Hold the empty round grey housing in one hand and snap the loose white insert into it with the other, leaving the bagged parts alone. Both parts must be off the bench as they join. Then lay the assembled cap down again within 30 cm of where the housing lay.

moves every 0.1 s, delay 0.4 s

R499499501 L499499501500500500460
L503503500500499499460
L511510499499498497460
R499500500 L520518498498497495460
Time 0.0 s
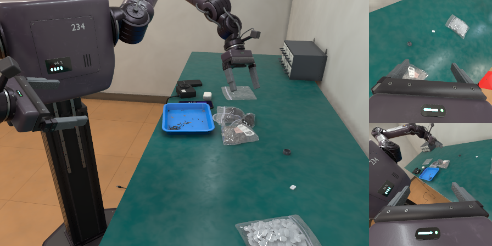C528 R441569400556532577564542436110e328560371 L555594481525582448424483438110e480511562

L528524497497496493460
L533528495496494491467
L537529493495493488500
L539526492495492487500
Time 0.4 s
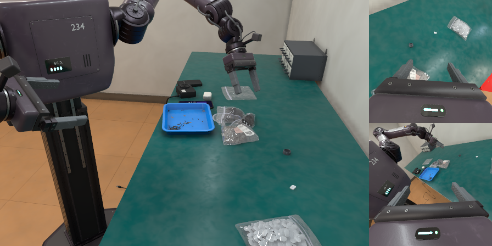C528 R441569400556532577564542436110e328560370 L558597481528580447425485436083e482512562

L538522491495492486500
L532516490495492487500
L524508491495493489500
L516502492496494490500
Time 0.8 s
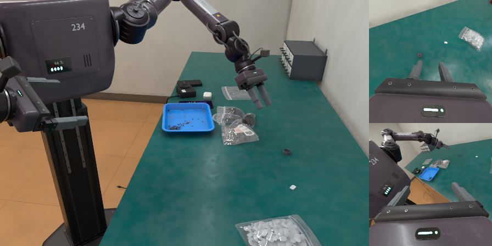C528 R442569400556532577564542436110e328560370 L574610478544572446429491431043e494520561

L510499494498495492500
L505498496499497496500
L502499499
hold
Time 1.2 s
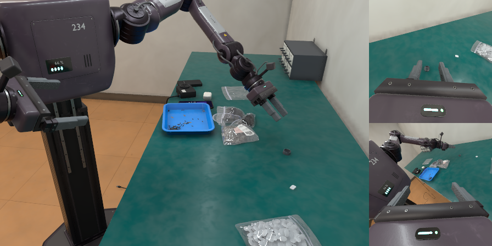C528 R442569400556532577564542436110e328560371 L588616474561559447436498424043e504528557

hold
hold
hold
hold
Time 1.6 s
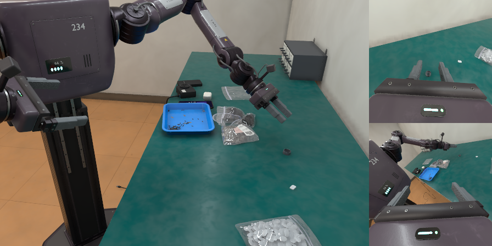C528 R442569400556532577564542436110e328560371 L590616473566555448438500421043e507531555

L498498500
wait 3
R498502501 L498501501e500505500
R498508501e501509500 L498507501e500511501
R498515500e501514500 L499514500e502516499
R499522500e500517500 L499521499e504519497
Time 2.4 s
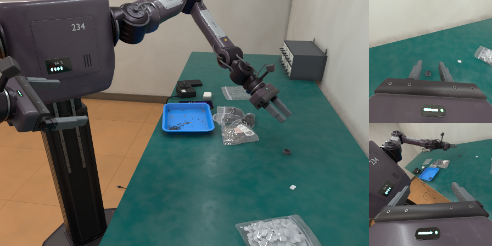C528 R442569400556532577564542436110e328560371 L590616472566555448438500421043e507531555

R499524500e501521500 L499524500e503522498
R499519500e501520499 L499518501499500499500e501520500
R498518501e501519499 L499517501e500519500
R498518501e501520499 L498518501e501520500
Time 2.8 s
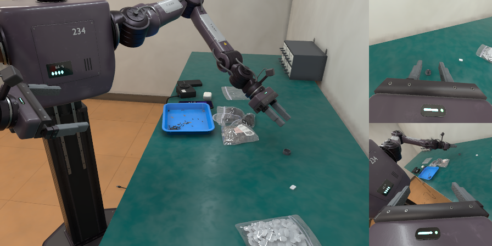C528 R441574400556532577564542436110e328563371 L590621472566555448438500421043e507534556

R499517500e501520499 L499516500e500519500
R499519500e501521499 L499518500e501521500
R498520500e501521500 L499519500e501521500
R498516501e501519499 L499516500e500518500
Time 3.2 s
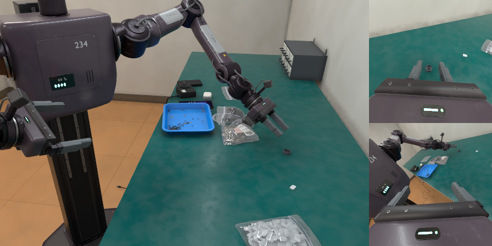C528 R441583400556532577564542436110e328572371 L590630473566554448438500421043e507543555

R499510501e501517499 L499509500e498516501
Re502510499
hold
R498500500 L499499500
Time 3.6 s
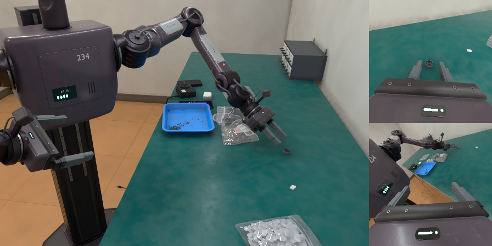C528 R441592400556532577564542436110e328581371 L590639473566554448438500421043e507552555

hold
hold
L500501499
L502504498
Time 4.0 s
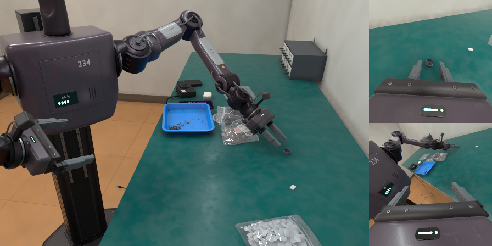C528 R441594400556532577564542436110e328585371 L590641473566554448438500421043e506556556

L505506497
L506507496
L506508495500501500500
L506507496
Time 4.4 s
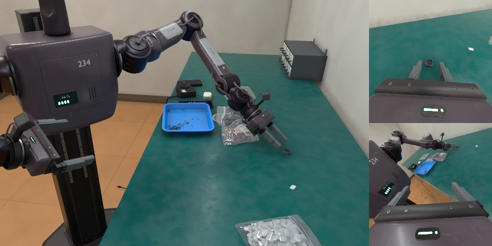C528 R441594400556532577564542436110e328585371 L590642472566554448438500421043e507556555

L504505497
L503504498
L502502499
L500501499
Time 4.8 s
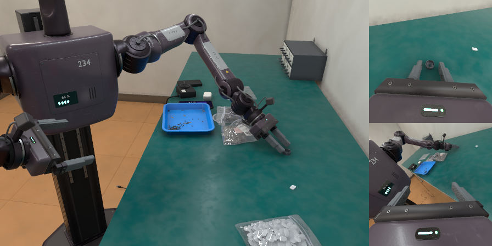C528 R442594400556532577564542436110e328585371 L593645470566554447438500422043e510559553

L499500499
hold
hold
L499499500500500500472
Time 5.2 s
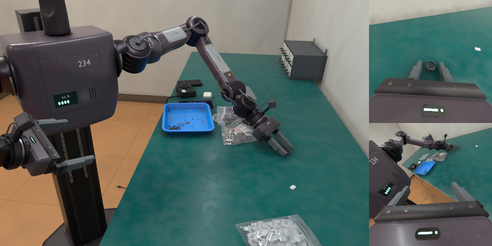C528 R441594400556532577564542436110e328585371 L595647469566554447438500422043e512561552

hold
hold
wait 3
L497494499
L493485497500501500500
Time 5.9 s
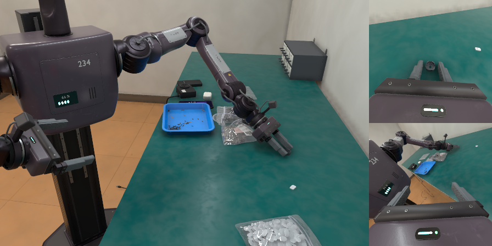C528 R441594400556532577564542436110e328585371 L595647469566554447438500422032e513561551

L485479493500504500500
L474477486500508500500
L464480480500510500500e487493510
L457485476500510500500
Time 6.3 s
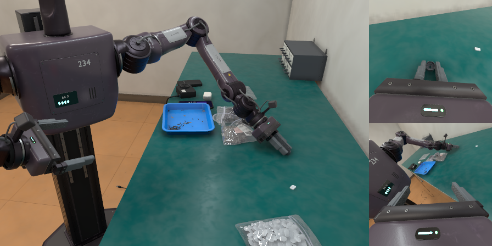C528 R442594400556532577564542436110e328585371 L595647469566554447438500422024e512560552

L454490474500510500500
L453494474500510500500
L454497474500509500500
L453500474500509500500
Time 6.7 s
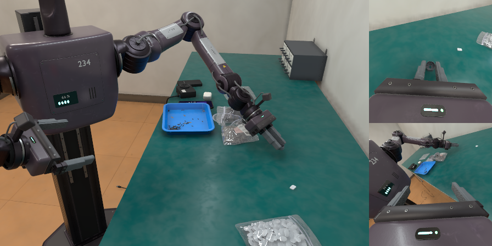C528 R441594400556532577564542436110e328585371 L584638463560554441430500429024e507556555

L453504474500509500500
L453508475500510500500
L457512477499510500500
L465515481499509500500
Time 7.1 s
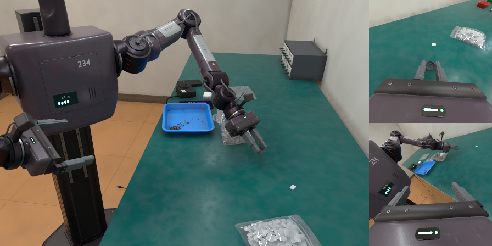C528 R441594400556532577564542436110e328585371 L564635451551554433421500439024e505554556

L474517487500507500500
L484517492
L491514496
L496509499
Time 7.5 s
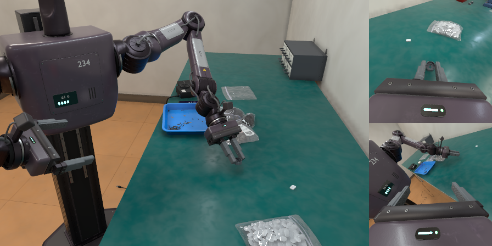C528 R441594400556532577564542436110e328585371 L544639440541554426413500452024e510557553

L498505501
hold
hold
hold
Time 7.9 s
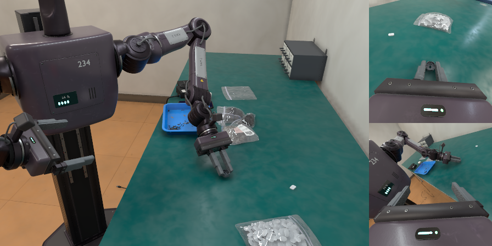C528 R441594400556532577564542436110e328585371 L536646435536554424410500457024e515562549

L500499500500500500514
hold
hold
hold
hold
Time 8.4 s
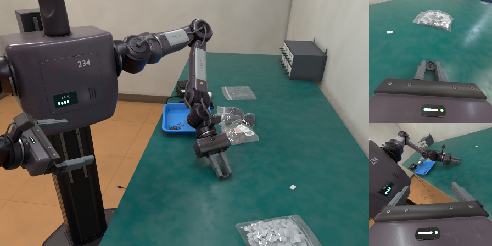C528 R441594400556532577564542436110e328585371 L536647436536554424410500457024e516563549

hold
L499497501
L499491501502500501500
L498486501505500502500e492495507
L497483501509500504500e491495509
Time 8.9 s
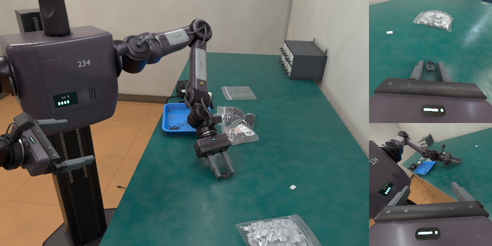C528 R441594400556532577564542436110e328585371 L536647435536554424410500457038e516563549

L498480502511500505500e493498506
L499480503511500505500
L499485503508500504500
hold
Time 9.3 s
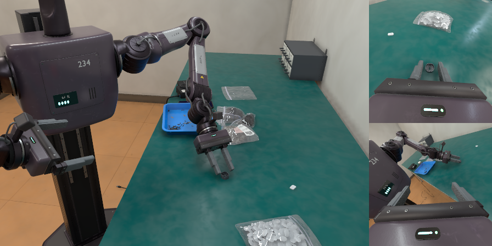C528 R441594400556532577564542436110e328585371 L536643436535559427410500457038e513561550

hold
hold
L500499501
hold
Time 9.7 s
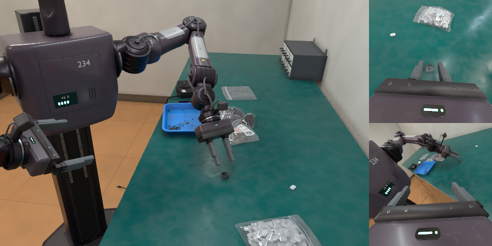C528 R441594400556532577564542436110e328585371 L535636436531570436410500457038e511560553

R503501502499500500460 L504498499501502499492
R511504505499501500460 L511497496503504499500
R521508509498501499460 L520496493505507499500
R529512512497502499460 L528494491507511499500
R534514514497502499460 L533494490509513498500
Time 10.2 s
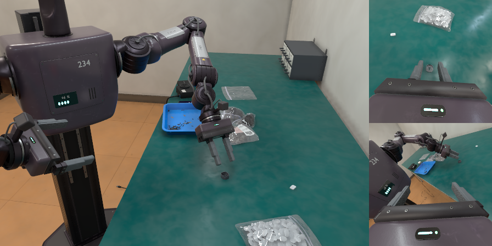C528 R442594400556532577564542436110e328585371 L536636436530571436410500457038e511560552

R537515516496503499466 L535494489510514498500
R539516517496503499500 L534494489511514498500
R539516516496503499500 L531495491511514498500
R539517516495503499500 L529496491510515498500
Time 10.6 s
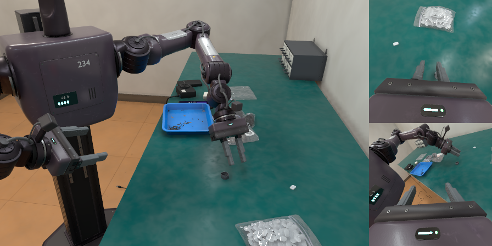C528 R452598404557534575563539433070e336591367 L546634433523576439405505470030e516563549

R539517516495504499500 L527497492510515498500
R539517516495504499500 L524499493511514497500
R539518515495504499500 L522500493511514497500
R538519515495504499500 L520502494511515498500e511498457
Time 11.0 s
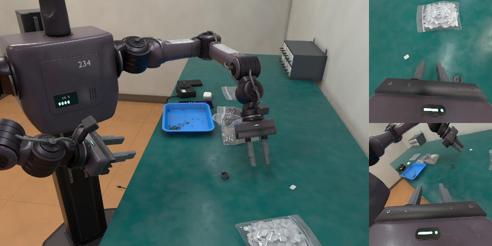C528 R470606411560537570562534429043e352598364 L561632428513584448401511493030e525571536

R538519515495504498500 L518503496511515498500e510491456
R538519515494504498500 L517503496511515497500e507485457
R538519515494504499500 L514505497511515497500e505483457
R537520514494504499500 L513505498510514497500e501484459
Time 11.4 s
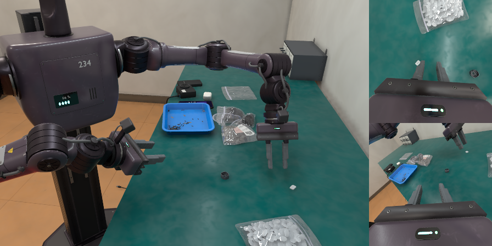C528 R488614418564542564558528424043e369603363 L572633425504591460402513518030e532576519

R537521514493505498500 L511508499510514498500e498484457
R536523514493506498500 L508509500510514498500e495486455
R535523513492506498500 L506508500510514497500e493492457
R531522511492505498500 L504508501509513497500e491494460
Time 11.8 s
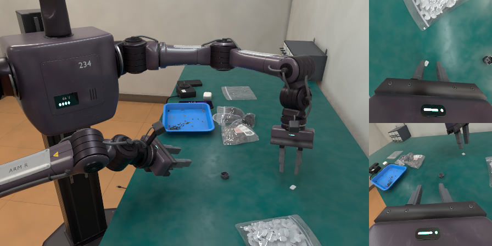C528 R506623425568546558555521419043e385607367 L580635423500597475410510542030e535570501

R525520509493505498500 L502509502508511498500e491495466
R519517506494505498500 L500507502507509498500
R513513504494504498500 L498505502505507498500
R507509503496503499500 L498503502503504499500
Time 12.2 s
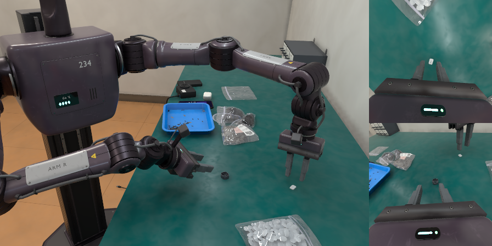C528 R522633431573550547549510413043e399609373 L584639423498599490422505562030e534564484

hold
hold
R499499499
hold
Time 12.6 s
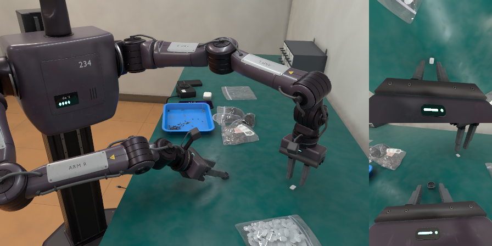C528 R530640434576552539544501410043e406610379 L585642423500600499430501571030e531563474

L497499501
hold
hold
R497498500 L496499502
L495499502
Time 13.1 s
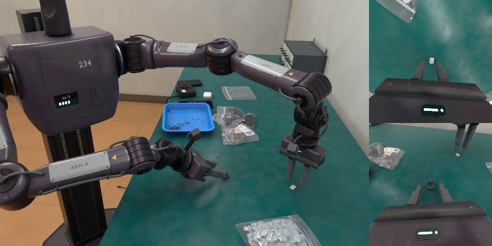C528 R531641434577552537543500410043e407610379 L585643423500600500430500572030e531563473

hold
R499499501
hold
hold
R502502502 L498502501e498500494
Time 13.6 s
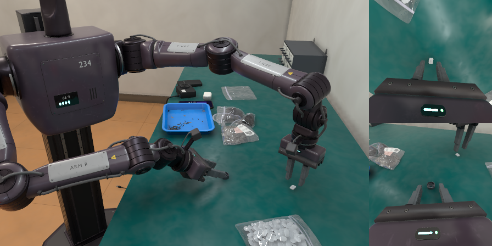C528 R530641434577552537543500410043e407610379 L585643424500600500430500572030e531563474

R505505503 L498506502e498499495
R507508504 L498507502
R508508504 L498508502
R507507504 L498508502
R506506504 L498506501
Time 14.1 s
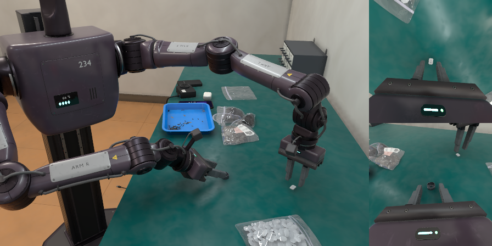C528 R531642435577552537543500410043e407610380 L585644424500600500430500572030e531562474

R504504503 L497504501e498500495
R502503501 L497503501e498498495
hold
hold
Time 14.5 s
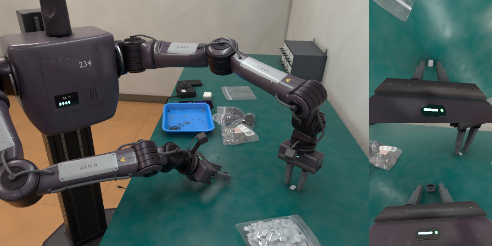C528 R535646436577552537543500410043e411611382 L585648424500600500430500572030e531563474

hold
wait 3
L499499501
hold
hold
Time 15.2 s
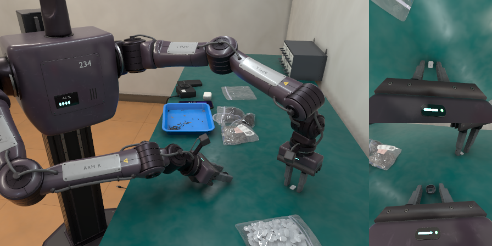C528 R536647437577552537543500410043e412611384 L585649424500600500430500572030e531562474

hold
L497498502
R498499500500500500471 L496498502500500500480
hold
L497499501
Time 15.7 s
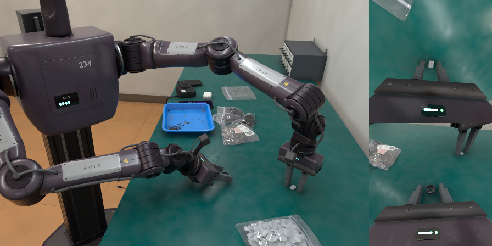C528 R536647437577552537543500410043e412611384 L585649424500600500430500572030e531562473

hold
R499499501
hold
R499498500 L497497501
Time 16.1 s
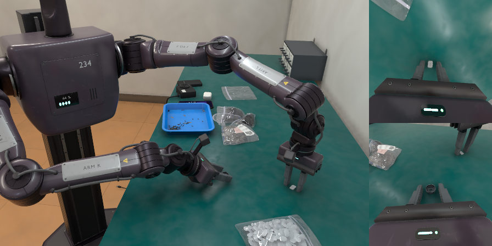C528 R536647437577552537543500410034e412611384 L585649424500600500430500572026e531562474

R499492500500501499500 L497489501500499500500e498493496
R499485500500503499500 L495479502500497500500e498484500
R498480500500506500500 L488468504500492500500
R499478499500510500500 L481462506500487500500e500477518
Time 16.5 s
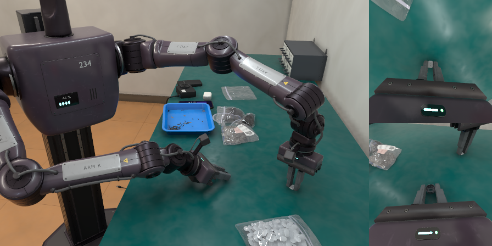C528 R536647437577552537543500410025e412611384 L585649424500600500430500572013e531562474

R499479500500512500500 L472461509500484500500e500475527
R499480500500513500500 L464464512500482500500e500477530
R499483500500513500500 L457471513500482500500e499483532
R499488500500512500500 L453478513501482500500e497486530
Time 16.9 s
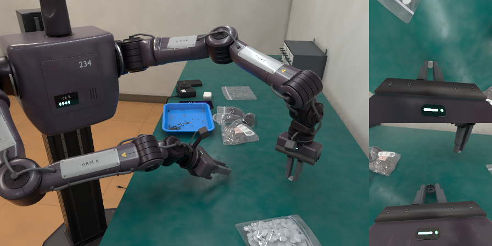C528 R536640437579552532537500407025e412610383 L582639425500600500424500565012e531555478

R499492500499511500500 L451484513501482500500e496487527
R498495501499509500500 L450490513500481501500e496491524
R498497501500507500500 L452496512500481501500e498499520
R498498500500505499500 L457500510500483501500e500504514
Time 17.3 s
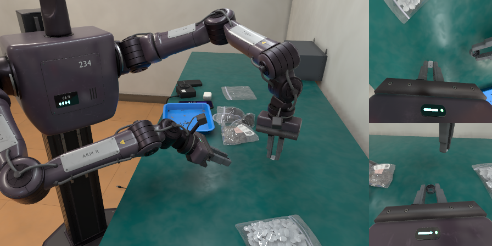C528 R537633436584552516518501402025e413611384 L566625430501600499410501543012e531545493

R499499500500503500500 L467502506500485501500
R499500500500501500500 L476504504500487501500
L484505502500490501500
L490504501500493500500
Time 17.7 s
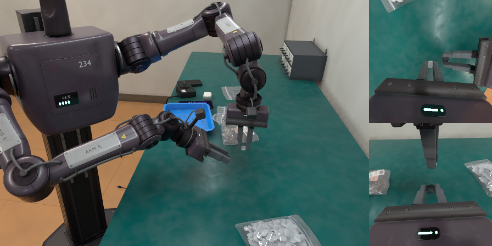C528 R536631437585552505505500400025e415611387 L545621435501600500401501516012e530542506

L494502500
L497500500
hold
hold
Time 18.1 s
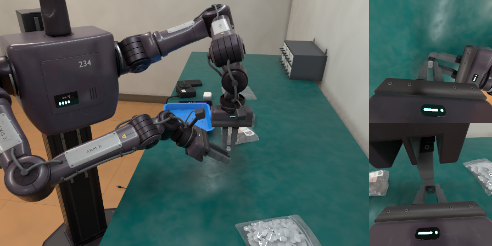C528 R536631437585552503504500400025e415611387 L536623437500600499400500498012e530544509

hold
hold
L499499500
L499499499
hold
L499499500
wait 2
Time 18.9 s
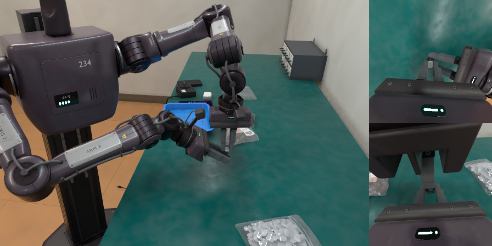C528 R536631437585552503504500400025e415611387 L535624437500600500400500496012e530544509

L499501501
L499504501
L499507501
L499509501
L499509501
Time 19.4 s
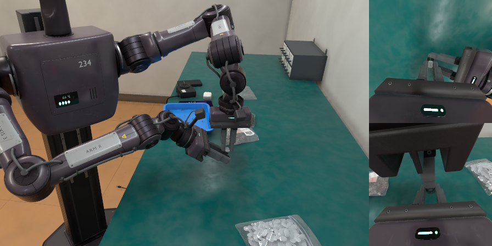C528 R536631437585552503504500400025e415611387 L536624436500600499400500496012e530544509

L499508500
L498506500
L498505500
L499504501
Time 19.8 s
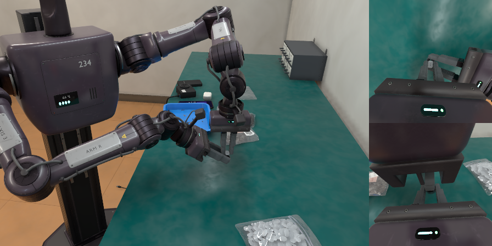C528 R536631437585552503504500400025e415611387 L536627437500600500400500497012e531545509

L499503501
hold
hold
hold
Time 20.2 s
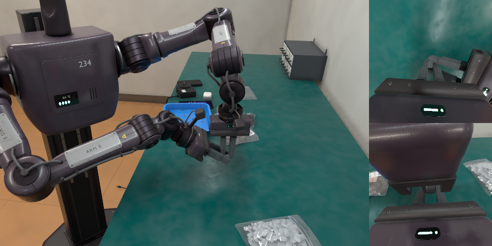C528 R536631437585552503504500400025e415611387 L536631437500600500400500497012e531546509

L498499500
L499498500500500500505
hold
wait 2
L498498501500499500518
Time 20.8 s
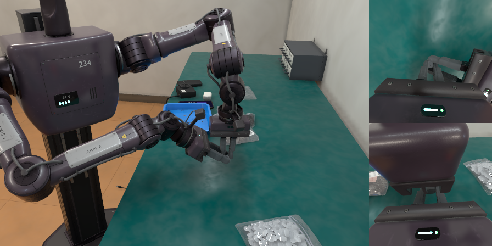C528 R536632437585552503504500400025e415611387 L536631437500600500400500496012e531547509

L499494501
L500489501501497501500
L502487501502493502500
L503487502502489503500e498493495
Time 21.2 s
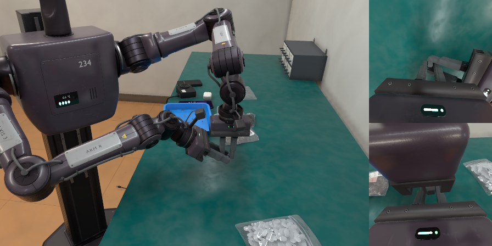C528 R536631437585552503504500400025e415611387 L536631437500600500400500496024e531547509

L503490503502486504500e497490496
L503493504502484505500e497491495
L502496504503483505500
L500499504503483505500
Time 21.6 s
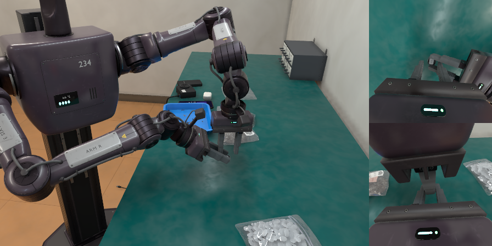C528 R536631437585552503504500400025e415611387 L537627437498600501401498488035e531545508

L499501503503483506500
L499502503503482506500
L497502503503482505500
L496502503503483505500
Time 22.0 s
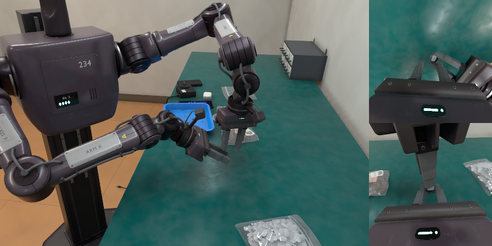C528 R536631437585552503504500400025e415611387 L538624439489599504407491464035e530542507

L496503503503483505500
L496504503503483505500e501503501
L496504503503483505500
L496504503502483505500
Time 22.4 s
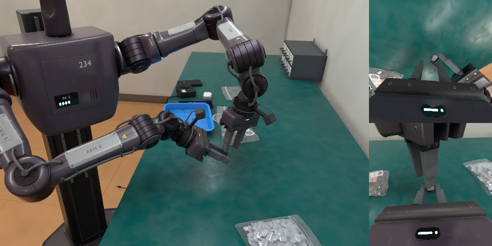C528 R536631437585552503504500400025e415611387 L538625440480598504421486440035e531545507

L496504503502484505500
L496503502502486505500
L497501501502492503500
hold
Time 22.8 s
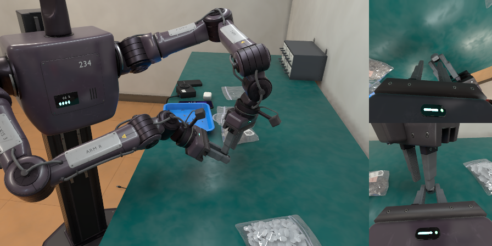C528 R536631437585552503504500400025e415611387 L537627441471596501441484421035e531546508

L498499500
hold
hold
L498502500
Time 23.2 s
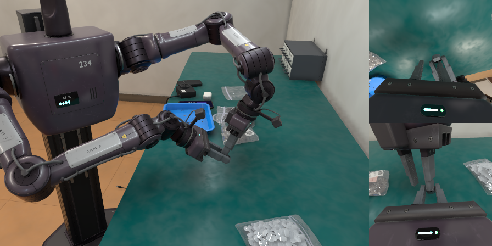C528 R536631437585552503504500400025e415611387 L536629442465594499456483412035e532549510

L497504500
L498504500
L498504500
L498504501
L499504501
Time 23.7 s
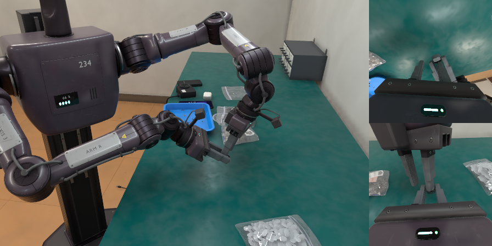C528 R536631437585552503504500400025e415611387 L536629442466594499456483412035e532549510

L499505501
L499506501
hold
L498503501500499499500
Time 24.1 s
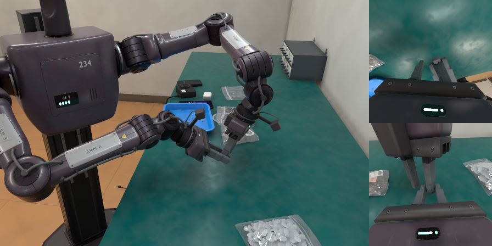C528 R536632437585552503504500400025e415611387 L535631441466594499456483412036e532550510

hold
L498503502
hold
hold
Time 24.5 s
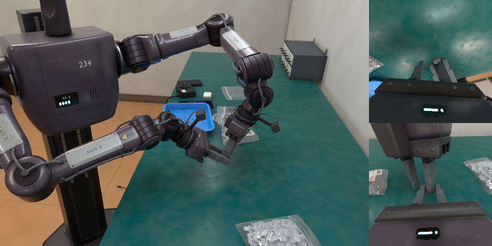C528 R536633436585553503504500400025e415611387 L536633441465594498456482412036e532551510

L499496501
R498496501 L499488501
R497504500 L498484501498499500500
R498514499 L498483500494498502500
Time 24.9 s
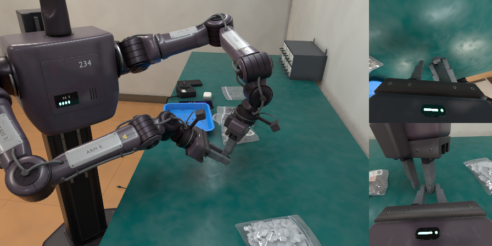C528 R536632437585553503504500400025e415611387 L536632441466594497457482412036e532551511

R499520500 L500484501489496503500
R498523500 L502485502485494503500
R498523499 L503486504483494504500
R498521500 L503487505483494504500
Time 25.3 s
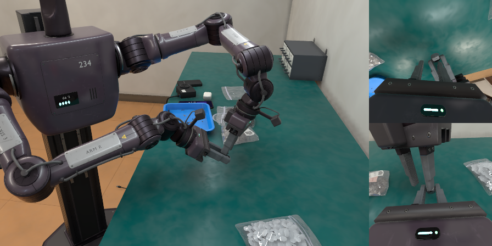C528 R536632437585552503504500400025e415611387 L536628441466594496457481412035e532550512

R498517500 L504489506483494504500
R498512499 L505490508484495504500
R499507500 L506492509486495504500
R499504500 L506494508488496503500
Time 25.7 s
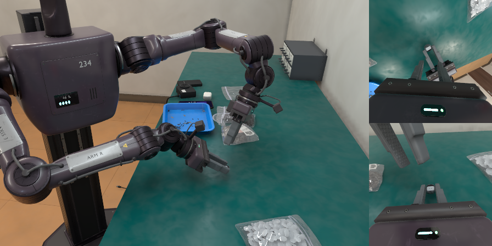C528 R536642437585552503504500400025e414612387 L537621443462588471467457416035e529558527

L504496507491497502500
L503497506494497501500
hold
L499498501499500500500
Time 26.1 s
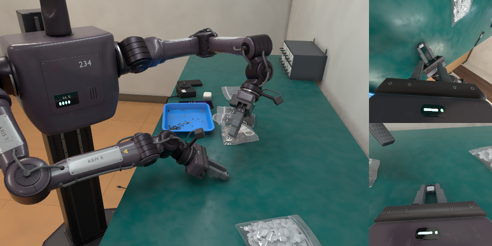C528 R536647437585552503504500400025e413613387 L540618446460576448476437426035e523570540

hold
hold
R499500500500500500519
hold
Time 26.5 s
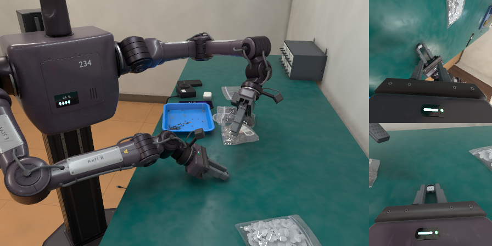C528 R536647437585552503504500400025e413613387 L542617448461571442479431430035e519575544

hold
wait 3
R498498500
R494494500
R489488500
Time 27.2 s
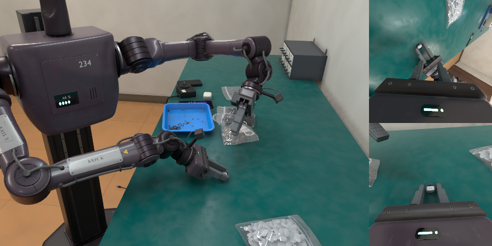C528 R536647437585552504504500400038e413613387 L542617448461571442479431430035e519575544

R483482500
R480478499
R480478499e489503494
R482481500
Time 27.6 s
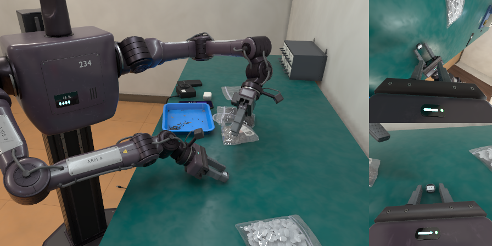C528 R536647437585552503504500400044e412613386 L542617448460571442479431430035e519575544

R486485500
R490488500
hold
R498498500
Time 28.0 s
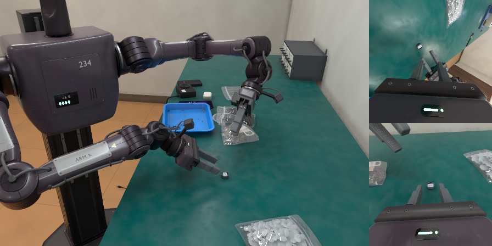C528 R528638436585552504504500400044e408613382 L541617448461571442479431430035e519575544

hold
hold
hold
hold
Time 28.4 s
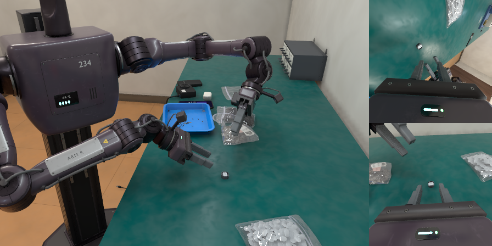C528 R524633436585552503504500400044e405614381 L542617448461571442479431430035e519575544

hold
hold
hold
hold
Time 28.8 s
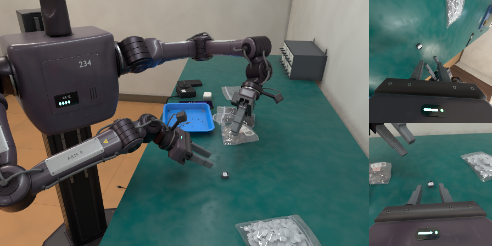C528 R524633436585552503504500400044e405614381 L542617448461571442479431430035e519575544

hold
hold
hold
hold
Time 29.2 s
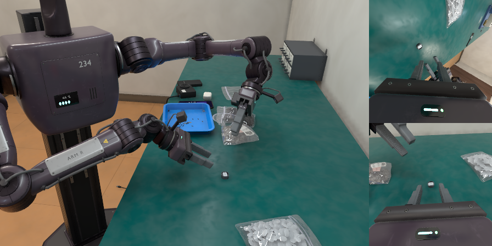C528 R524633436585552503504500400044e405614381 L542617448461571442479431430035e519575544

done
